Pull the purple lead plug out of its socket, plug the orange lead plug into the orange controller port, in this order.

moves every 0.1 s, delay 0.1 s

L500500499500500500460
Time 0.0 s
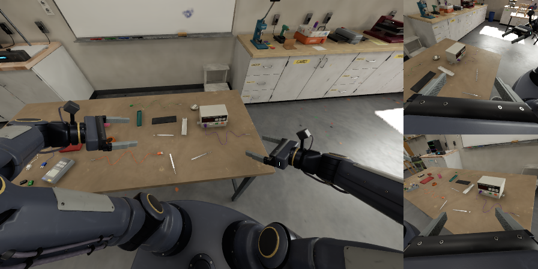C552 R552614326437544563574509567110e579534233 L436595329576548544549502413110e438531252

R500500499 L510505508500495500460
L526514521499488500460
L537520529498484501460
L538521530498482501460
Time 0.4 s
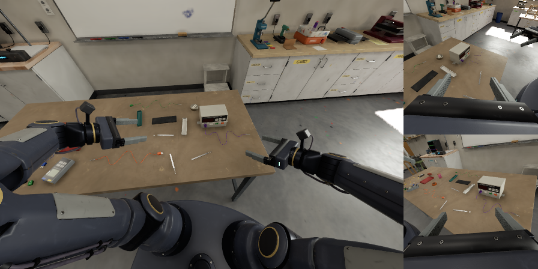C552 R552614326437544563574509567110e579534233 L443600335570548552559501419081e440531250

L538522530499481501464
L538522529499481501500
L532519524498484500500
L523514518499488500500
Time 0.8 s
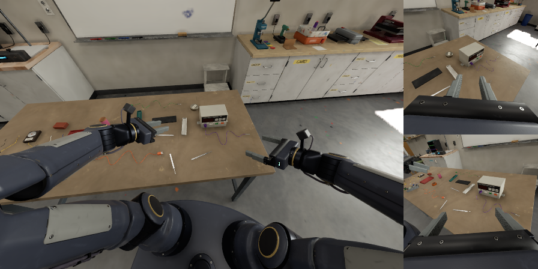C552 R552614326437544563574509567110e578534233 L460609348554551568578500438038e438532247

L519511515499490500500
L518510514499491500500
L515509511500492501500e492500518
L510506507500495501500e498499513
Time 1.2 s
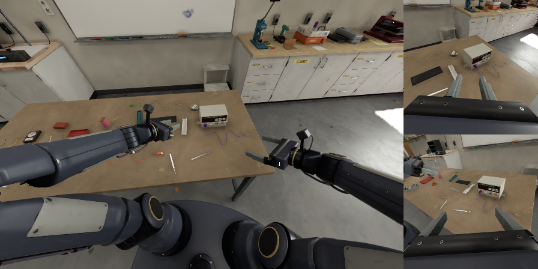C552 R552614326437544563574509567110e578534233 L469614355543552574587499450038e432532253

L506504504500496500500
L506503503500497500500
L505503504500497500500
L505502504500497500500
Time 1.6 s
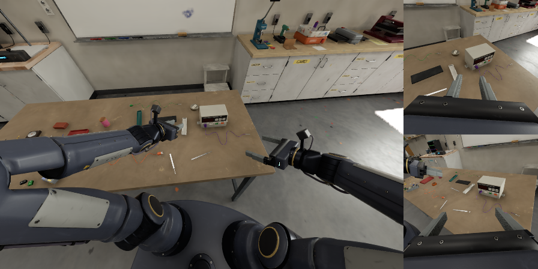C552 R552614326437544563574509567110e578534233 L472616357539552576589500455038e431532258

L505503504499497500500
L506502503500498500500e503499509
L506502504500498500500e508498509
L505503504500497500500e509498509
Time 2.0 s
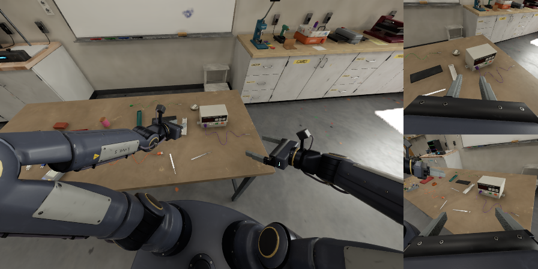C552 R552614326437544563574509567110e578534233 L474618359536553577591500458038e431532262

L505502504500497500500e513497507
L505501503500497500500e519496505
L506503503500497500500e522496507
L511507508499495500500e544495511
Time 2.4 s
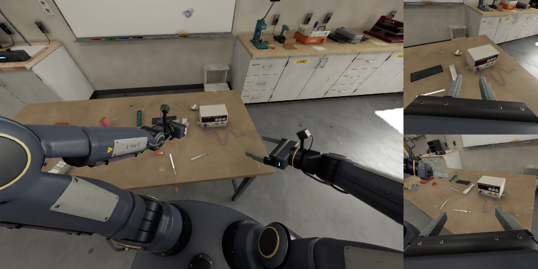C552 R552614326437544563574509567110e578534233 L477619361531553579593500463038e437531265

L519511515499491500500e579498514
L526516518498489500500e601507513
L527516519499488500500e602520506
L525516519499487500500e593532500
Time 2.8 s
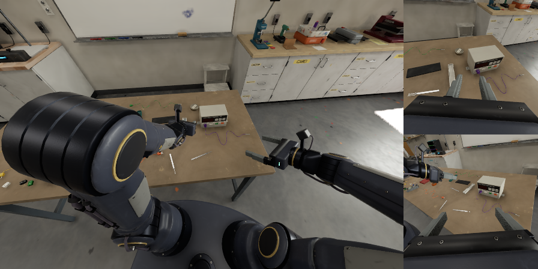C552 R551614326437544563574509567110e578534233 L485625368520555581597499476038e468531271

R499499499 L527518520499487500500e585541497
L527520521499486500500e571545499
L527523522499486501500e558546502
L524526522499487501500e545544507
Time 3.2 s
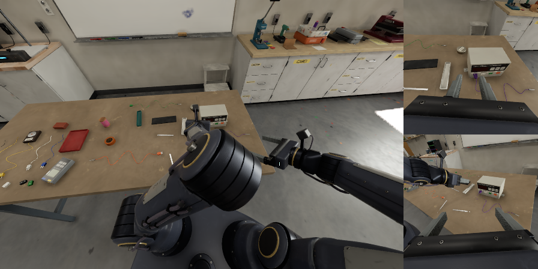C552 R551614326437544563574509567110e578534233 L496632377505556583600499494038e505547271

L518527519499490500500e533539511
L511529516500494499500
L505531513500497500500
L501532511e519536514
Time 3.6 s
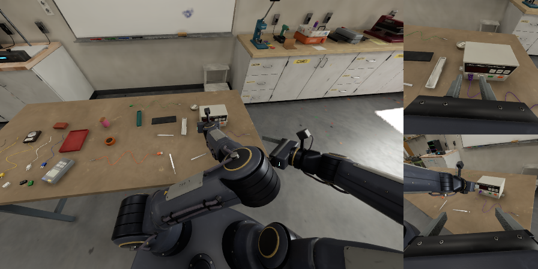C552 R551614326437544563574509567110e578534233 L505647386492557582599500510038e521565275

L499528508e516533510
L498516504500500499500
hold
hold
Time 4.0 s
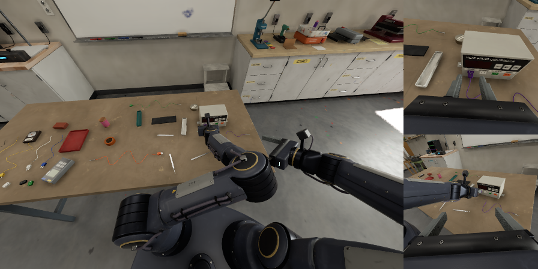C552 R551614326437544563574509567110e578534233 L505657390491557581599500511038e527578280

hold
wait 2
L498499499
L498498499
hold
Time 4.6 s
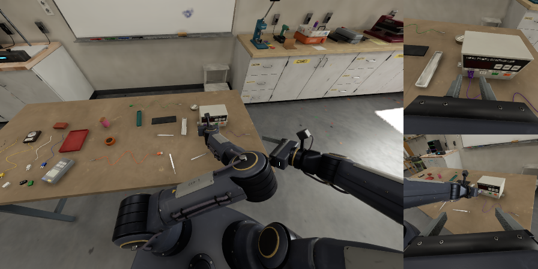C552 R551614326437544563574509567110e578534233 L505657390491558581599500511038e527578280

L499499499
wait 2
L499504505
L498510512e498505517
L497510511499500500500
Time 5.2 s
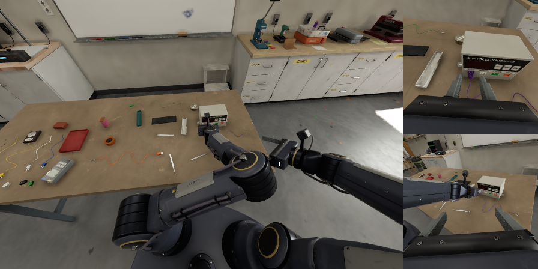C552 R551614326437544563574509567110e578534233 L505657391491557581599500511038e527578281

L498504504
hold
hold
hold
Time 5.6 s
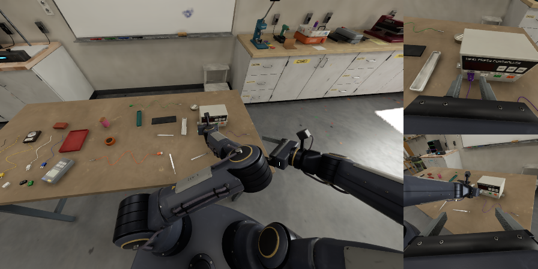C552 R551614326437544563574509567110e578534233 L505660393491558581599500511038e526579285

L498506505492499499500
L498511510486499498500
L497510512489499498500
L498509510494500499500
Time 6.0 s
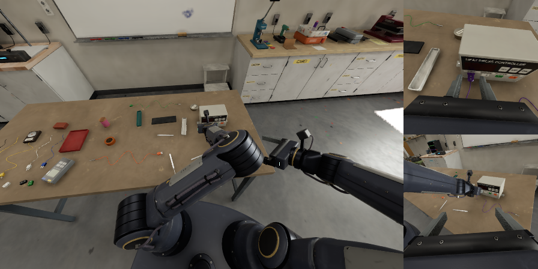C552 R551614326437544563574509567110e578534233 L504662396491567574599500512038e518571295

L500505506
L499501501
hold
hold
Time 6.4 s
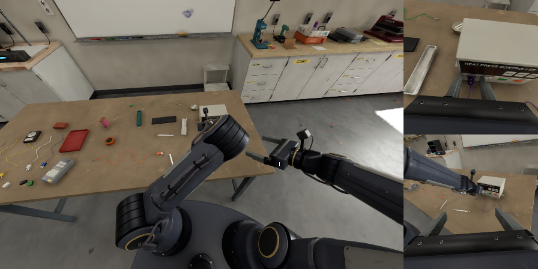C552 R551614326437544563574509567110e578534233 L504665399492571570599500512038e513569301

L499500500500500500462
hold
hold
hold
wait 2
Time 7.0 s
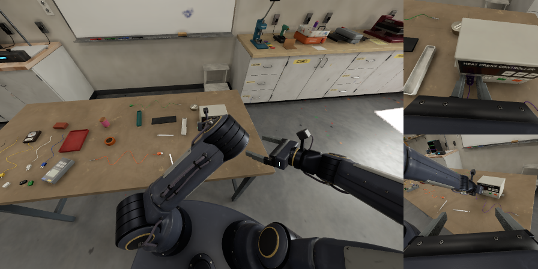C552 R551614326437544563574509567110e578534233 L504665399492571570599500512018e513569301

hold
hold
L498499498
L499500495
L499500492
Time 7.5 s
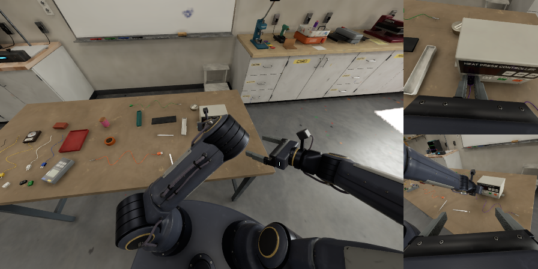C552 R551614326437544563574509567110e578534233 L504665398492571570599500511015e513569301

L499499490
L500499488
L500499486
L500499490
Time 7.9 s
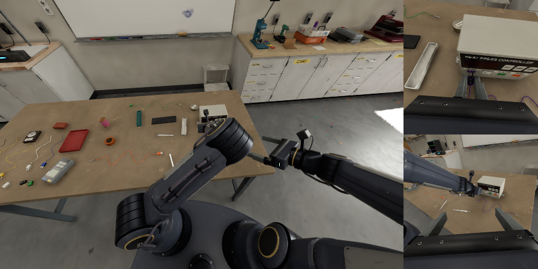C552 R551614326437544563574509567110e578534233 L504665395492571570599500512015e514568298

L499500495
hold
hold
hold
L495504492
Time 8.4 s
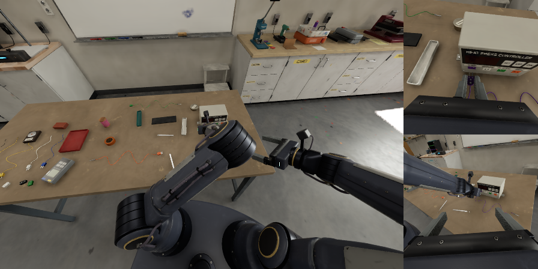C552 R551614326437544563574509567110e578534233 L505665393492571570599500512015e516568296

L491509485
L490511483e515513488
L491511485e515516488
L494510491e512515493
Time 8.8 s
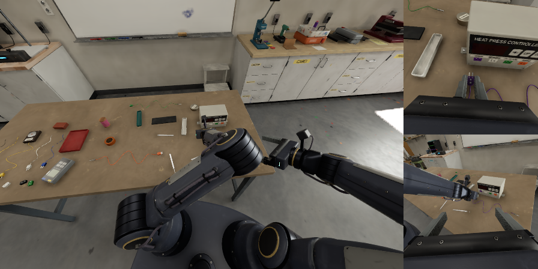C552 R551614326437544563574509567110e578534233 L502669388492571570599500512015e520572293

L497509496e508513497
L498505499e504507500
L499502499e501503500
Le500500501
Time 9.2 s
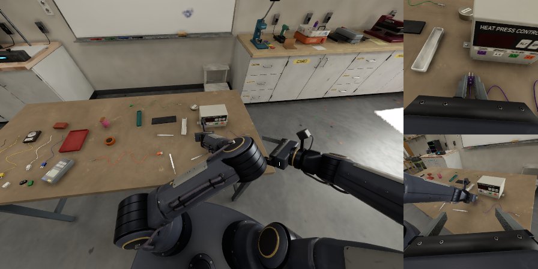C552 R551614326437544563574509567110e578534233 L500672386492571570599500512015e523577290

hold
hold
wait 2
L499499500500500500523
hold
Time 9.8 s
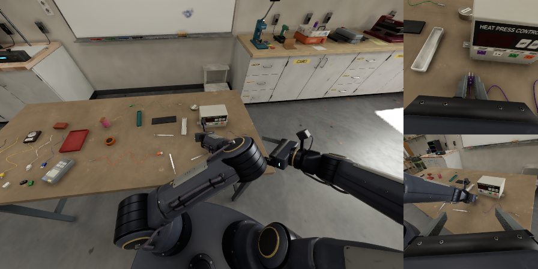C552 R551614326437544563574509567110e578534233 L501673385492571570599500512015e524577291

hold
hold
hold
hold
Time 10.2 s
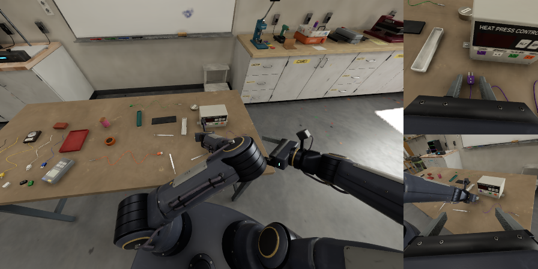C552 R551614326437544563574509567110e578534233 L501673386492571570599500512038e523577291

L499494496
L500485490
L498476486
L493469486
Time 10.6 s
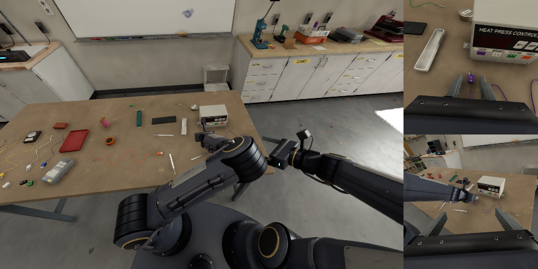C552 R551614326437544563574509567110e578534233 L501670384492571570599500512038e523574288

L489465487
L485461488
L483459488
L482459488
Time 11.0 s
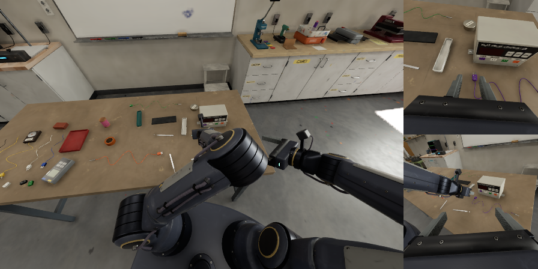C552 R551614326437544563574509567110e578534233 L497655378492571570599500512038e513558282

L486469490
L493486495
L497497499500499500500
hold
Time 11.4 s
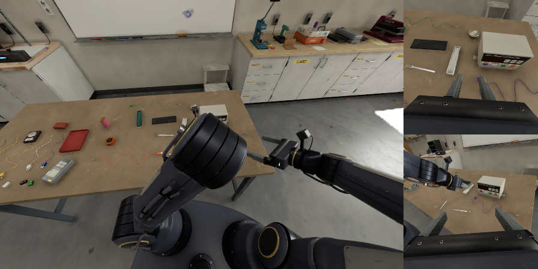C552 R552614326437544563574509567110e578534234 L492642374492571570599500511038e501545278

hold
L499499500
L500495502501501499500
L499487505503502499500
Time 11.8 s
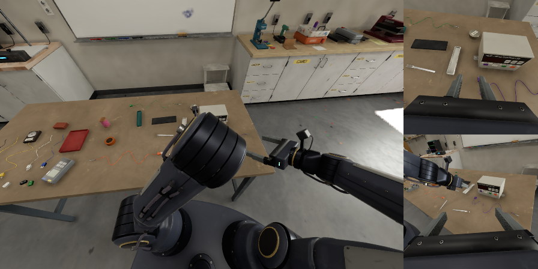C552 R551614326437544563574509567110e578534233 L492642375492571570599500512038e500545278

L498478507505504500500
L498469510506505500500
L497461513508506499500
L493453514510507500500
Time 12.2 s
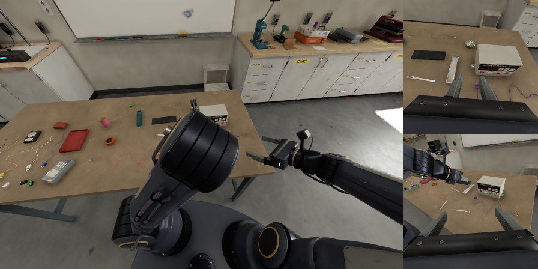C552 R551614326437544563574509567110e578534233 L491631379497565576600499506038e497543275

L490448513511508500500
L487443512512509500500e479488483
L482440510513509501500e477489482
L476439507513509501500e473489482
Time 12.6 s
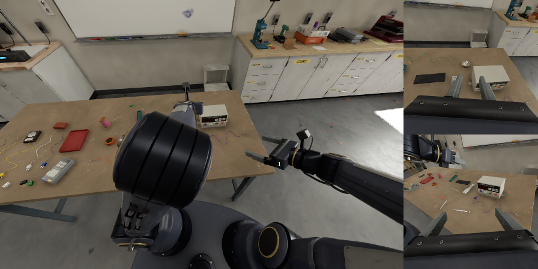C552 R552614326437544563574509567110e578534233 L488611384505553584600499494038e488537269

L471443503512508501500e470489484
L465447501511508502500e467490485
L460456498509508502500e465492488
L456464496508508502500e462493490
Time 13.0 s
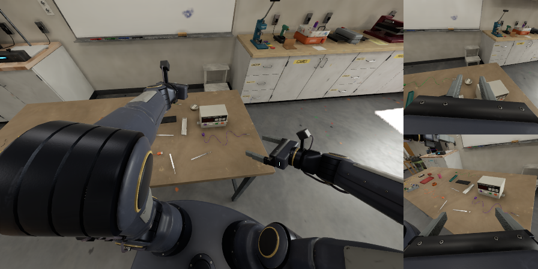C552 R552614326437544563574509567110e578534233 L473583386517537591598504480038e473531262

L455473495507508503500e459495493
L455483494505508503500e457497496
L457492494503509502500e456500500
L460501495502510502500e455502504
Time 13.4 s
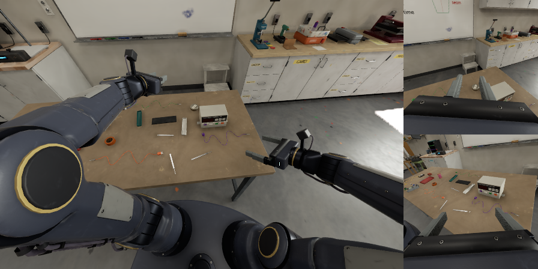C552 R552614326437544563574509567110e578534233 L456574384526530592595509470038e455529259

L464511495500511502500e455505508
L470519495498511502500e458507511
L474527495496512502500e461508515
L480532495494512502500e466509518
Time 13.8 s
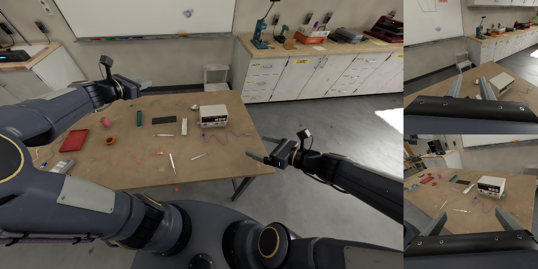C552 R552614326437544563574509567110e579534233 L439579382542532585587512452038e435531262

L483538494492512502500
L487540492491512503500
L488541491491511503500
L491539490491511503500e484510521
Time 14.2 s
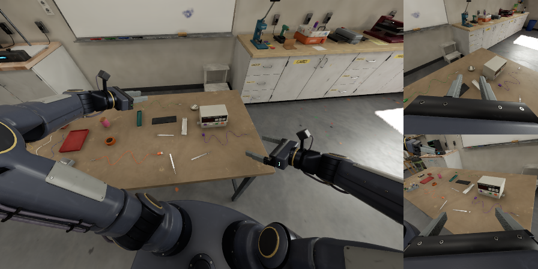C552 R552614326437544563574509567110e579534233 L432597380555543571576509436038e422535270

L493536489491510503500e489509521
L497530490492508503500e492507517
L497525491493506502500e493506513
L498519492494505502500e495505510
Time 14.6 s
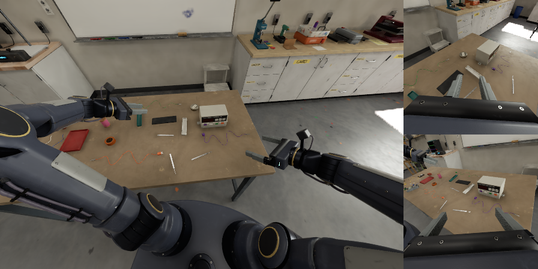C552 R552614326437544563574509567110e579534233 L429612376562554557566503425038e416539279

L498512494496503502500e498503507
L499505496499502501500
L500500498500501500500
L500499499
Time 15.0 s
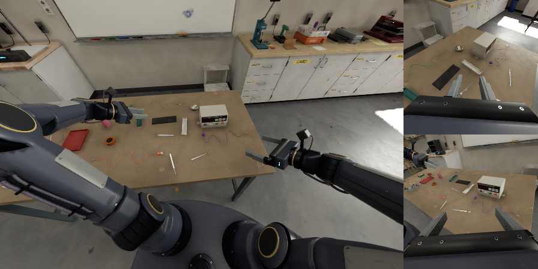C552 R552614326437544563574509567110e579534233 L429617374564557551562500422038e415541282

hold
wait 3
L501499498
hold
hold
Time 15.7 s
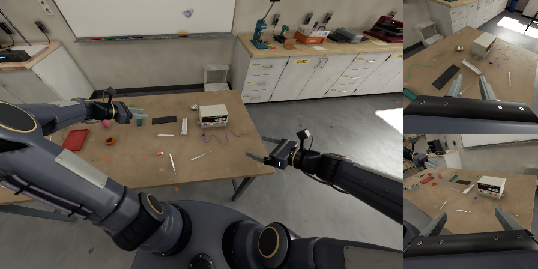C552 R552614326437544563574509567110e579534233 L429617374564557551563500422038e415541282

hold
R478505505501493499460
R456511511501487498460
R448513513501484498460
R449512512501484498460
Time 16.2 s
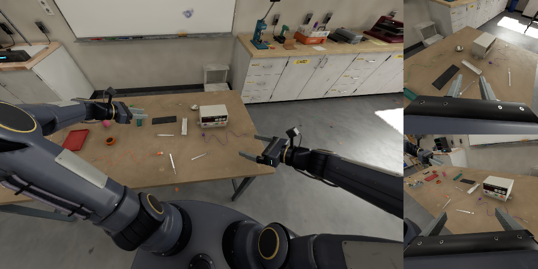C552 R542617329432545557567508574104e582534240 L429617374564557551563500422038e415541282

R450512512501485497460
R450512511501485497462
R450512511501484498500
R449512512501484498500
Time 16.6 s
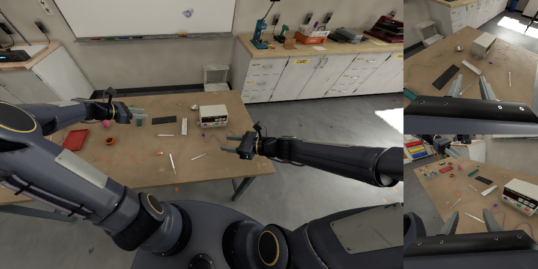C552 R520622334422548540548505588047e586538260 L429617374564557551563500422038e415541282

R451512512501485498500
R450512512501484498500
R451512512501484497500
R451512512501484497500
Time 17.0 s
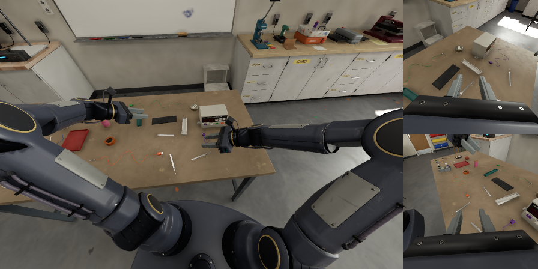C552 R501628339416550523528503596038e581545282 L429617373564557551563500422038e415541282

R451512511501485498500
R452513511501485498500
R454513511501485498500
R456513511501486498500
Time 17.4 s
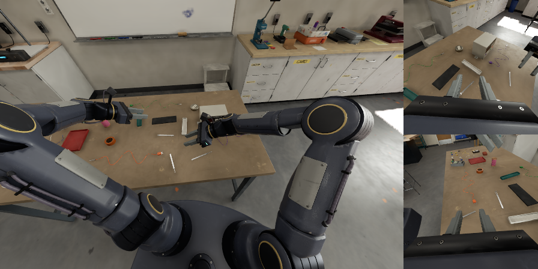C552 R476634346415553500501501600038e565553300 L429617373564557551563500422038e415541281

R458514510501487498500
R461516508502488498500
R464519507501489499500
R468522505501491499500
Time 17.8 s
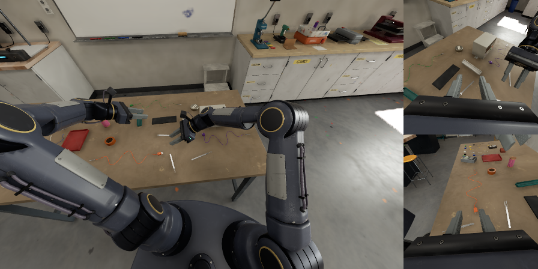C552 R457641350419556483480500598038e547564311 L429617373564557551563500422038e415541281

R475526502501494499500
R482528499
R487530498500499500500
R491529497
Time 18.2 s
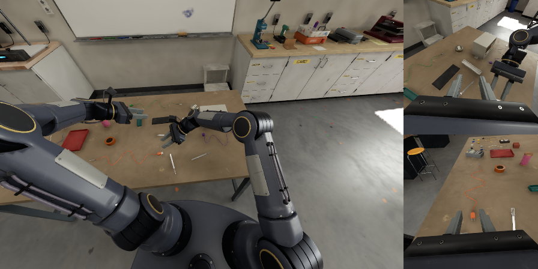C552 R445653352422558476470500595038e535577316 L429617373564557551563500422038e416541281

R496518497 L501499499
hold
R501499499
hold
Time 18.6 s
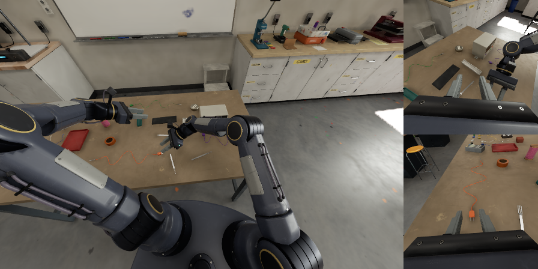C552 R443661351422558475470500595038e533583318 L429617373564557551563500422038e415541281

hold
hold
R501499498
R501498498
R501498498
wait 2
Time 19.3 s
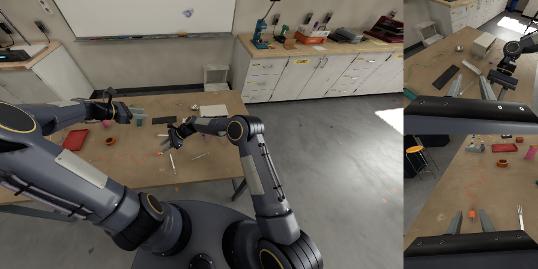C552 R443661351422558475470500595038e533583318 L429617373564557551563500422038e415541281

hold
R495509498501501501500
R489518497
R489521496500501500500
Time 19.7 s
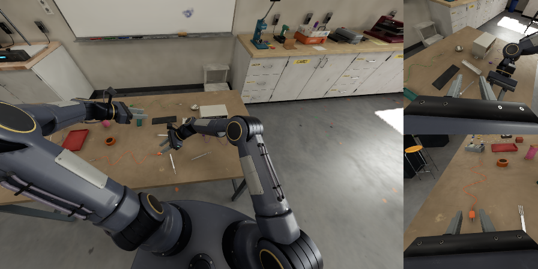C552 R441664351422557476470500596038e532584319 L429617373564557551563500422038e415541281

R491517496500501500500
R494513498
R496511498
R498506498
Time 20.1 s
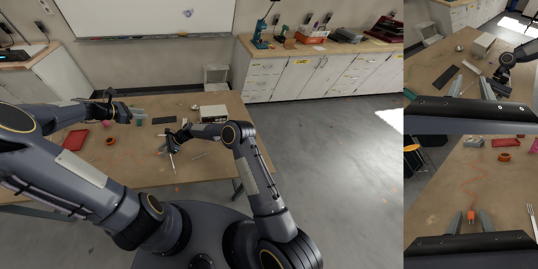C552 R437671350421557477471500596038e529590320 L429617373564557551563500422038e416541281

hold
hold
hold
R501499499500500500462
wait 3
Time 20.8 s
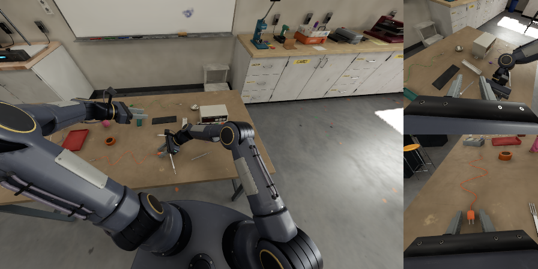C552 R437672350421557477471500596038e528591320 L429617373564557551563500422038e416541281

hold
hold
R501490499 L504499499499501499500
R501473499 L511500499497502496500
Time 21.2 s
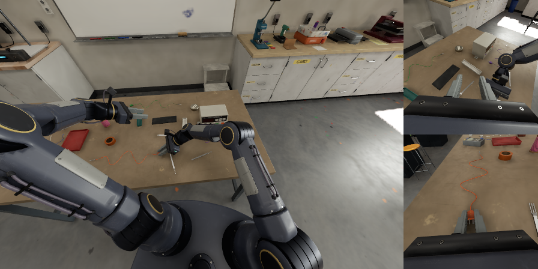C552 R437672350421557477471500596015e528591320 L429617373564557551563500422038e416541281

R503461499503500501500 L515501499495503494500
R507460500506499501500 L516501500495504493500
R512464503510497503500 L516501500495504493500
R516473506514496504500 L515501500495503493500
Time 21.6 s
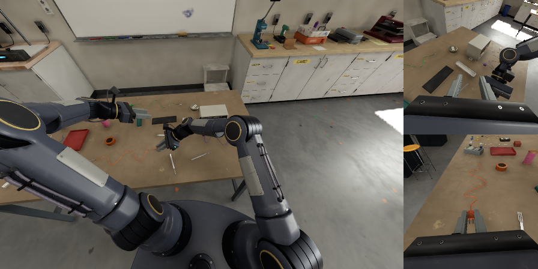C552 R438658350421558479471495596015e532580317 L434618374571555544559490420038e414543285

R518481507517496505500 L516501499494503493500
R519487507518496505500 L516500499495504494500
R520489507518496505500 L516500500495504494500
R519490507517496504500 L515501500495504493500
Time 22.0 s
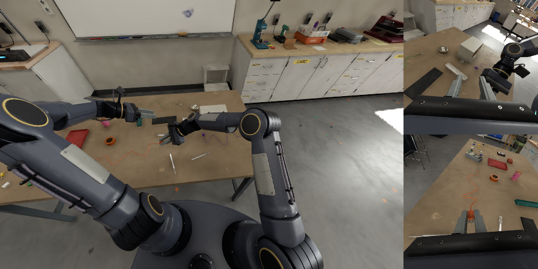C552 R445649353418556488467470589015e542573316 L441618374578551536552477418038e412545289

R519492506517496504500 L515501499495504493500
R519492506517496505500 L515500499495503493500
R519491507518496505500 L515500500494503493500
R519491507518496505500 L515501500495504494500
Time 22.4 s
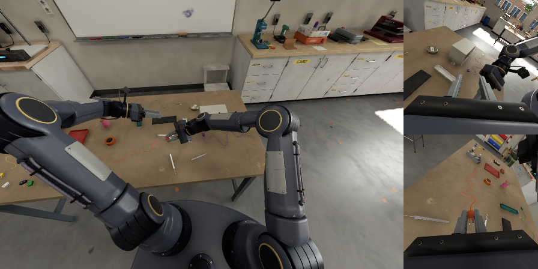C552 R453646356415553497465448578015e555572316 L447619374584545528546467418038e411548294

R519491506518496505500 L515501500495504494500
R519491506517496505500 L515500499495503493500
R519490506518496505500 L515500499495503493500
R520490506518496505500 L515500500495504493500
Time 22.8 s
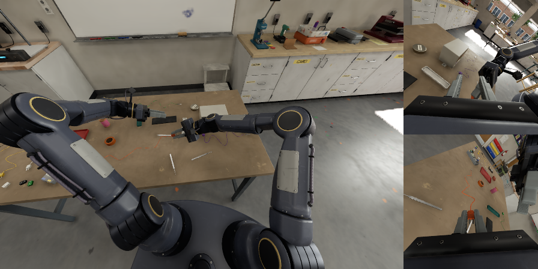C552 R462642360411545506465425556015e568575316 L454620375591538519536454419038e409552299

R519491506517496505500 L515500500495504493500
R519491506518496505500 L515500500494504493500
R519491505518496505500 L514500500494503494500
R519490505518496505500 L515500499495503494500
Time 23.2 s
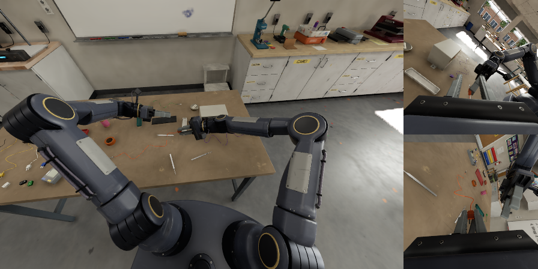C552 R470638363407536512469410531015e581581315 L460620375595529511526444421038e408557305

R519490505518496505500 L516500499495504493500
R519490505517496505500 L516500500495504493500
R519491505517496505500 L516500500495503493500
R520490505518496505500 L518500499494503493500
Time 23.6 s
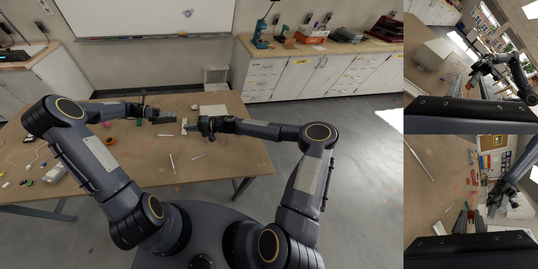C552 R477635366405527514474404507015e592589313 L465621375598521504517436425038e408562311

R519490505518496505500 L519500500495504494500
R519490505518496505500 L520500500495504494500
R519491505518496505500 L521500499495503494500
R520491504518496505500 L521500498496502495500
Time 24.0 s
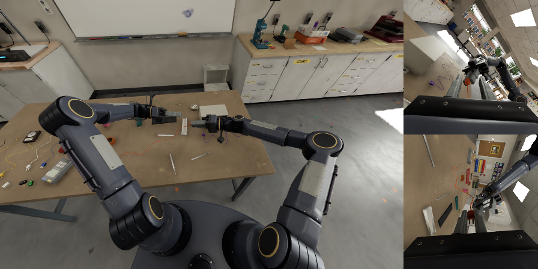C552 R486630369402514514482405475015e600598310 L474621376599510496505428431038e409567316

R519490504517496505500 L520500498498501496500
R519490504517496505500 L520500498499501498500
R519491504518496505500 L519500498
R519491504518496505500 L518500498500500500500
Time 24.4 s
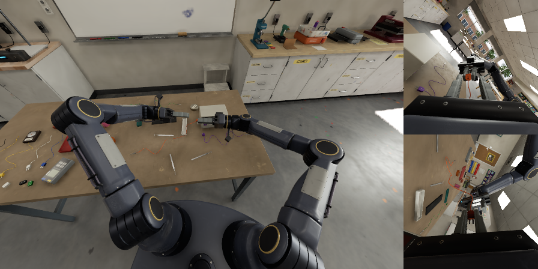C552 R495626371401504511491414449015e604606308 L483621376600504493499425434038e411569320

R514493503513497504500 L518500498
R506496501506499502500 L518500498
L513500498
R500499498
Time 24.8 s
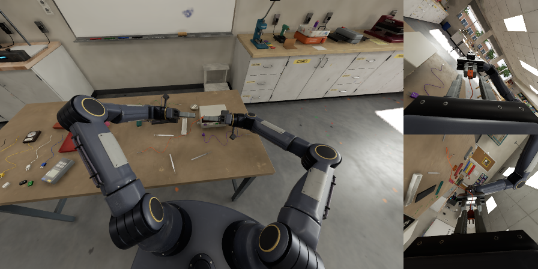C552 R500624373400497506498425434015e606611307 L490622375600504493498425434038e413569321

hold
L500499499
hold
R501499499
hold
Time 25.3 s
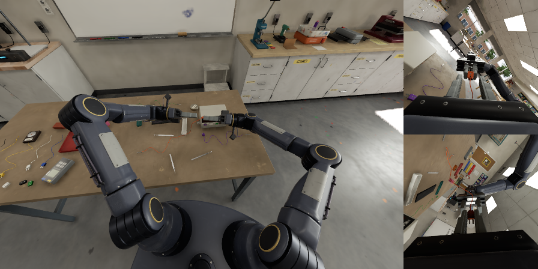C552 R500623373400497507498425434015e606611307 L493622375600504493498425434038e414569322

L504500498
L512500498
L518500498499501500500
L518500498
L513500498
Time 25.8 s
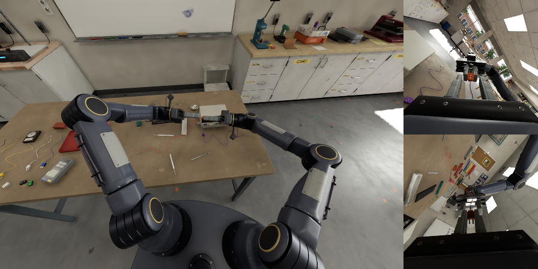C552 R501623373400497507498425434015e606611307 L497622375600504493498425434038e415570323

hold
hold
L500499499
hold
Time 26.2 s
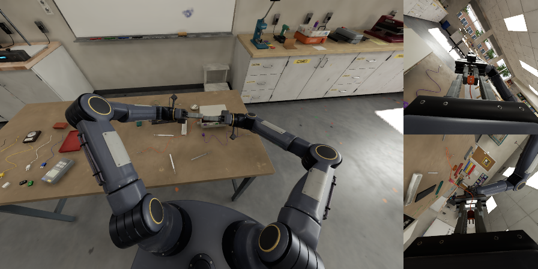C552 R501623373400497507498425434015e606611307 L500622375600504493498424435038e417570324

L501499499500500500462
hold
hold
hold
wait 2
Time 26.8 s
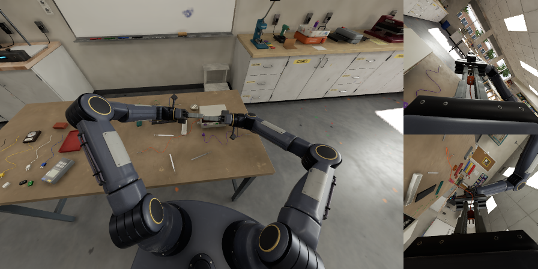C552 R501623373400497507498425434015e606611307 L501622375600504493498424435015e417570324

hold
hold
R500499499500500500523
hold
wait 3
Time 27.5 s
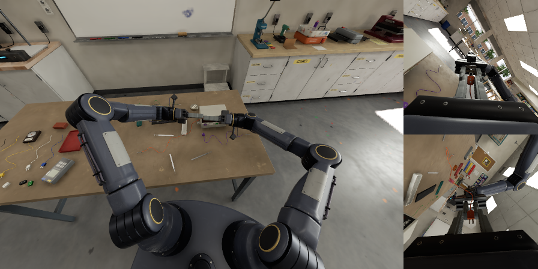C552 R500623373400497507498425434038e606611307 L500622375600504493498424435015e417570324

hold
R507500498 L497499499
R524500496 L490500500501498501500
R540499493 L490503502501495504500
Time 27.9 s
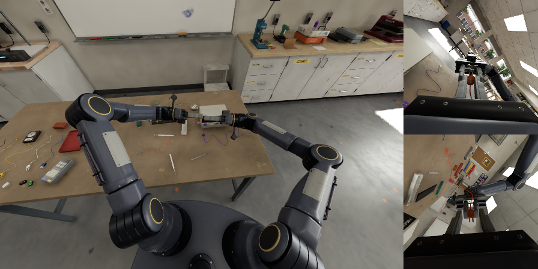C552 R503624372400497507498425434038e606611307 L499622375600504493498424435015e417570324

R545495490 L503508503502490508500
R547491488 L514512504502487511500
R547487486 L517513504502485512500e504487491
R548484484 L517513504502485512500
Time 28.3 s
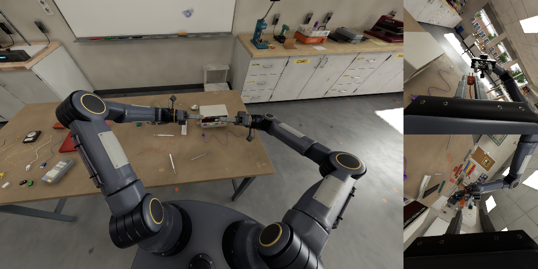C552 R520622369400497507498425434038e616608297 L500626376599514506515427434015e417565320

R547483483 L516513504502485512500
R547483483 L516513504502485512500
R546483484 L516512504503485511500
R544483485 L514512505503485511500
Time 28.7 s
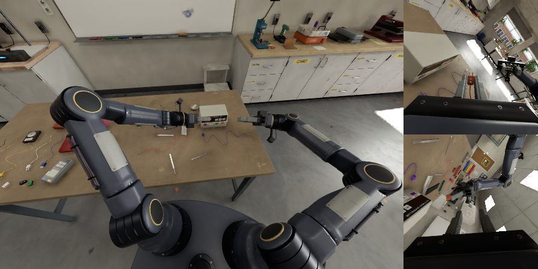C552 R542615362400497507498425434038e624602285 L508632379591531529542434438015e419560317

R541485487 L513511503502487510500e509498504
R536487488 L512510501501489509500e523490503
R525491491 L511511502501489509500e542480500
R510495495 L511511503501488510500e558475496
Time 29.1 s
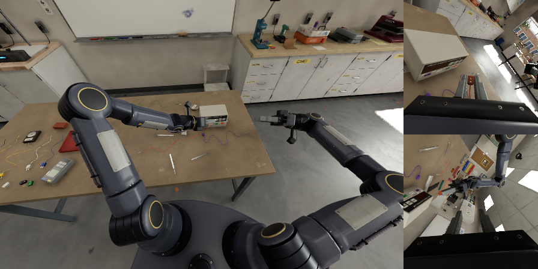C552 R561608356400497507498425434038e628598276 L515638381576544548565445448015e424558318

L511509504502487510500
L510508504502487510500
L509509503502487509500e565486486
L508509503502488509500e575490479
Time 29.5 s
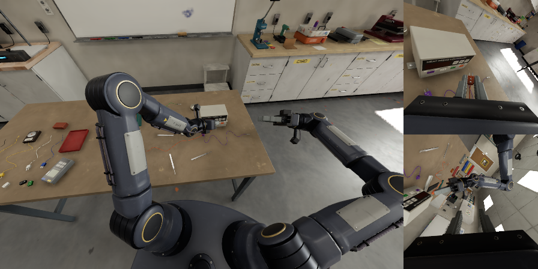C552 R563607356400497507498425434038e628597274 L520642382559553561580456460015e449548315

L508507503502490508500e583495470
L508505503502491507500e585503464
L508505503502490507500e585513458
L509507504502487509500e590529450
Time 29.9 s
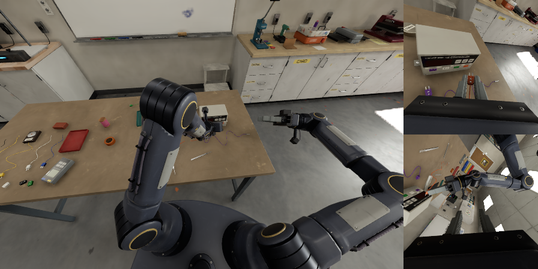C552 R562608356400496507498425434038e628597275 L523646383543558569590467471015e482546304

L511509505503485510500e586542447
L513510505504485511500e570549453
L513512505503485511500e552549464
L512515506503485511500
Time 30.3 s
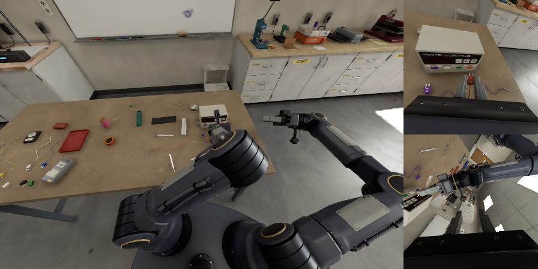C552 R562608356400496507498425434038e628597275 L529651385518560578598483490015e516561283

L511517508503486511500
L509519511502488509500e517535504
L505520515501492506500e509527516
L499520518501496503500e503520521
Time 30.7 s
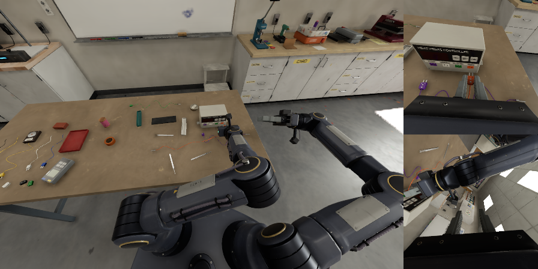C552 R562608356400497507498425434038e627597275 L533659390494558581600498509015e528579277

L497518516e501516520
L498509508
L499502502
hold
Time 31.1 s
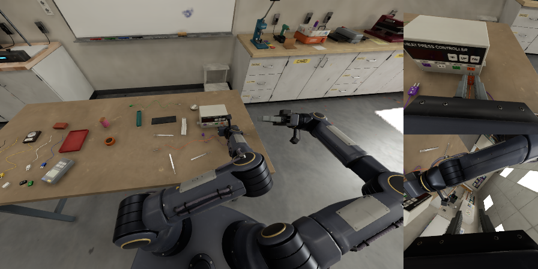C552 R562608356400497507498425434038e628597274 L533665395491557581599500512015e529586284

hold
hold
hold
R498499500 L498499499
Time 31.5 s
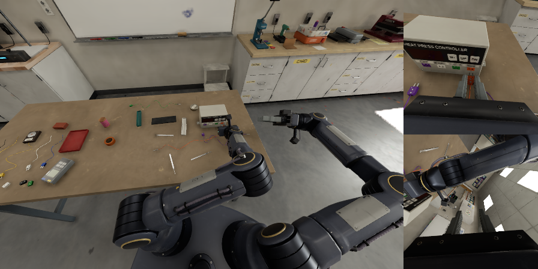C552 R562608356400497507498425434038e628597275 L533665396491557581599500511015e529586284

R497499500 L498498500
L498498500
hold
hold
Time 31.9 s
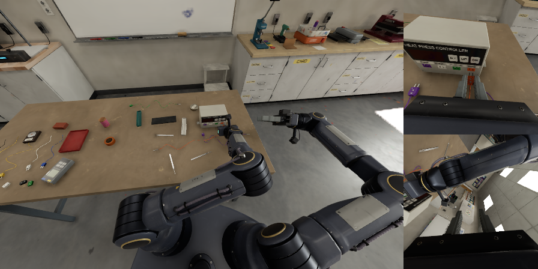C552 R562608356400497507498425434038e628597275 L533665396491557581599500511015e529585284

hold
hold
hold
hold
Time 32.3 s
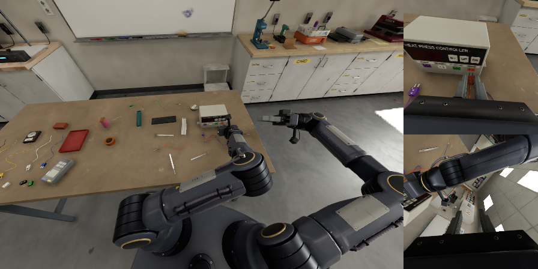C552 R562608356400497507498425434038e628597275 L533665396491557581599500511015e529585284

hold
hold
hold
hold
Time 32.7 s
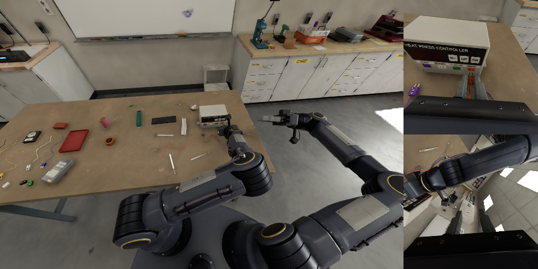C552 R562608356400497507498425434038e628597275 L533665396491557581599500511015e529585284

hold
hold
hold
hold
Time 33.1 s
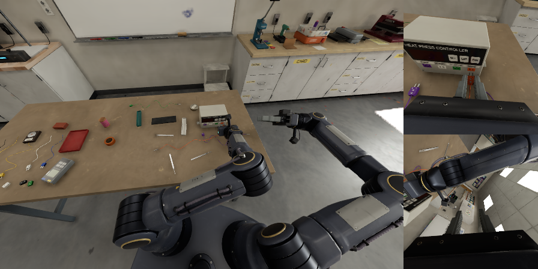C552 R562608356400497507498425434038e628597275 L533665396491557581599500511015e529585284

hold
hold
hold
hold
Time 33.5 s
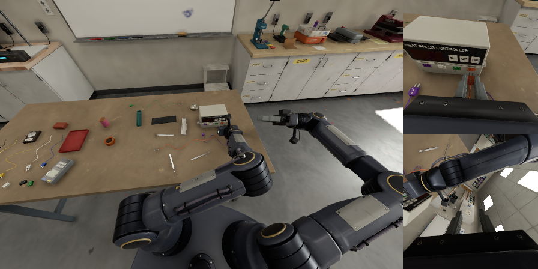C552 R562608356400497507498425434038e628597275 L533665396491557581599500511015e529585284

hold
hold
hold
hold
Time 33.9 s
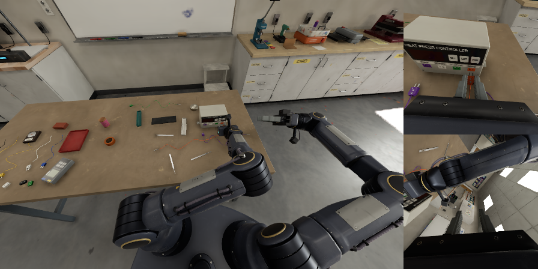C552 R562608356400497507498425434038e628597275 L533665396491557581599500511015e529585284

hold
hold
hold
hold
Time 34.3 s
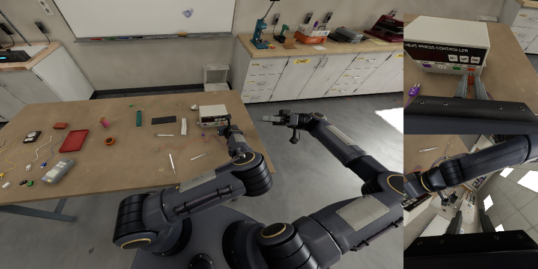C552 R562608356400497507498425434038e628597275 L533665396491557581599500511015e529585284

hold
hold
hold
hold
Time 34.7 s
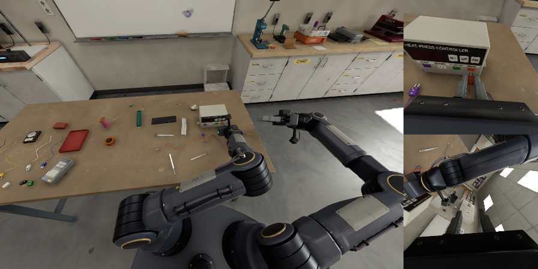C552 R562608356400497507498425434038e628597275 L533665396491557581599500511015e529585284

L499500502
L498500505500499500500
L498500506
L499499505e495496511
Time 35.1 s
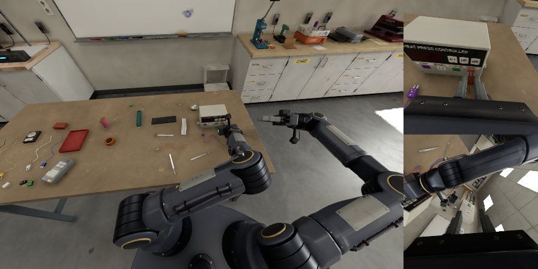C552 R562608356400497507498425434038e628597275 L532665397490558581599500512015e529586286

L499499504
L498499504
L499499503500500500500
hold
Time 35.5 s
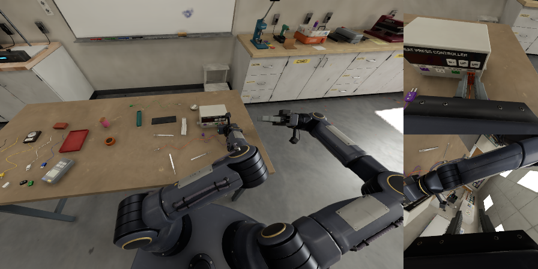C552 R562608356400497507498425434038e628597275 L532665399490558581599500512015e527585289

hold
hold
L498499504
L498499507
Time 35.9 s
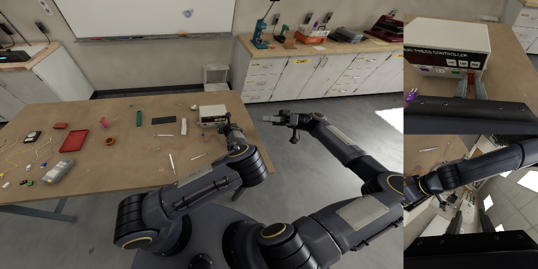C552 R562608356400497507498425434038e628597275 L532665400490558581599500512015e527584290

L498499509e495500512
L498499511e494500514
R498500500
L498499507
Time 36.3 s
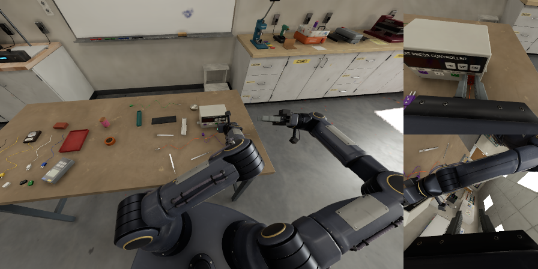C552 R562607357400497507498425434038e628597276 L532665402490559580599500512015e525583294

hold
hold
L499499503
L499499500
L499499498
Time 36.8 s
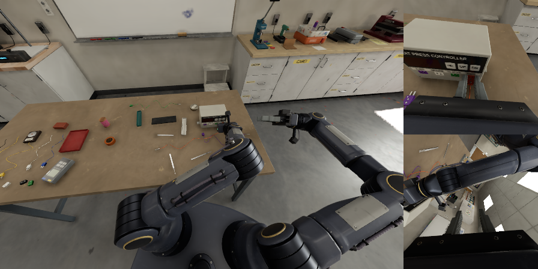C552 R562608357400497507498425434038e628598276 L532665402490558580599500512015e525583294

L499499497e499499501
Le498498502
hold
hold
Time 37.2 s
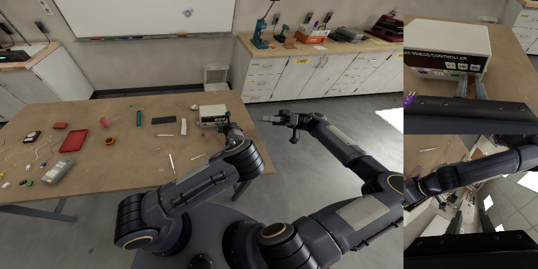C552 R562607356400497507498425434038e628597275 L532665401490557581599500512015e525582292

hold
L499499497500500500533
hold
hold
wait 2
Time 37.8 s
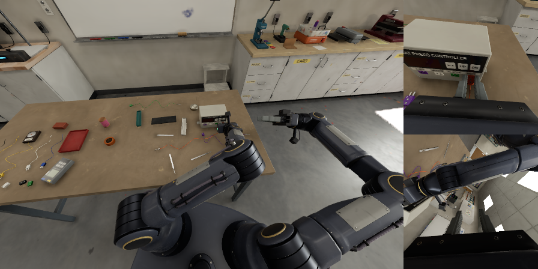C552 R562607356400497507498425434038e628597274 L532665401490557581599500512019e525583292

hold
hold
hold
L500494496
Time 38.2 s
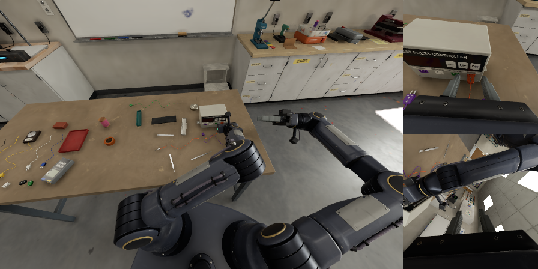C552 R562607356400497507498425434038e628597275 L532665400490558581599500512048e525582292

L500486488
L501477482
L501471479
L502467477
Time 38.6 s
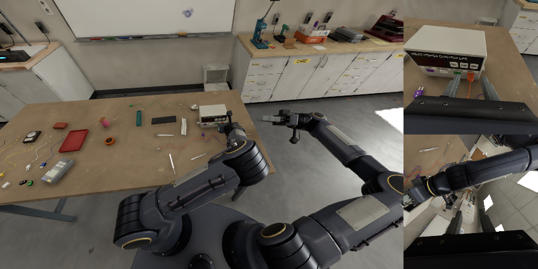C552 R562607356400497507498425434038e628597275 L533659396490557581599500512048e524577288

L502464476
L502471481
L500486491
hold
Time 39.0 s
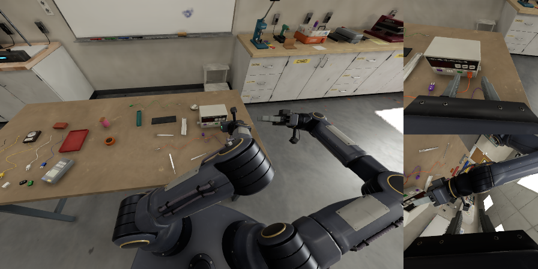C552 R562607356400497507498425434038e628597275 L534645387490557581599500512048e519564280

hold
L499499499
hold
hold
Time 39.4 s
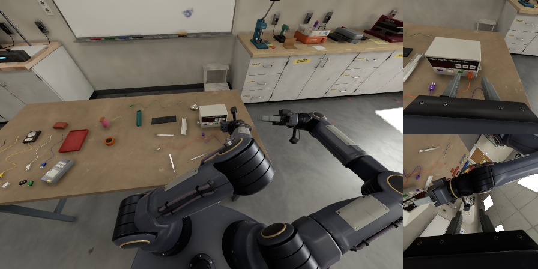C552 R562607356400497507498425434038e628597275 L534645386490558581599500512048e518564280

hold
hold
hold
hold
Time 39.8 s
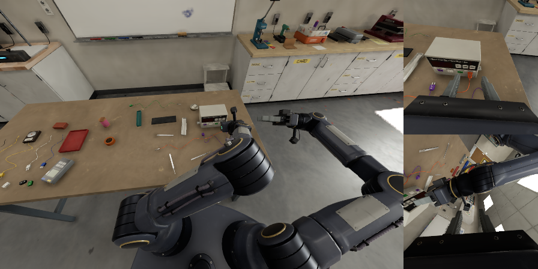C552 R562607356400497507498425434038e628597275 L534645386490558581599500512048e518564280

hold
hold
hold
hold
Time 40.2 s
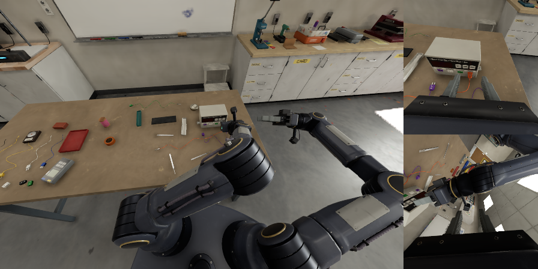C552 R562607356400497507498425434038e628597275 L534645386490558581599500512048e518564280

done
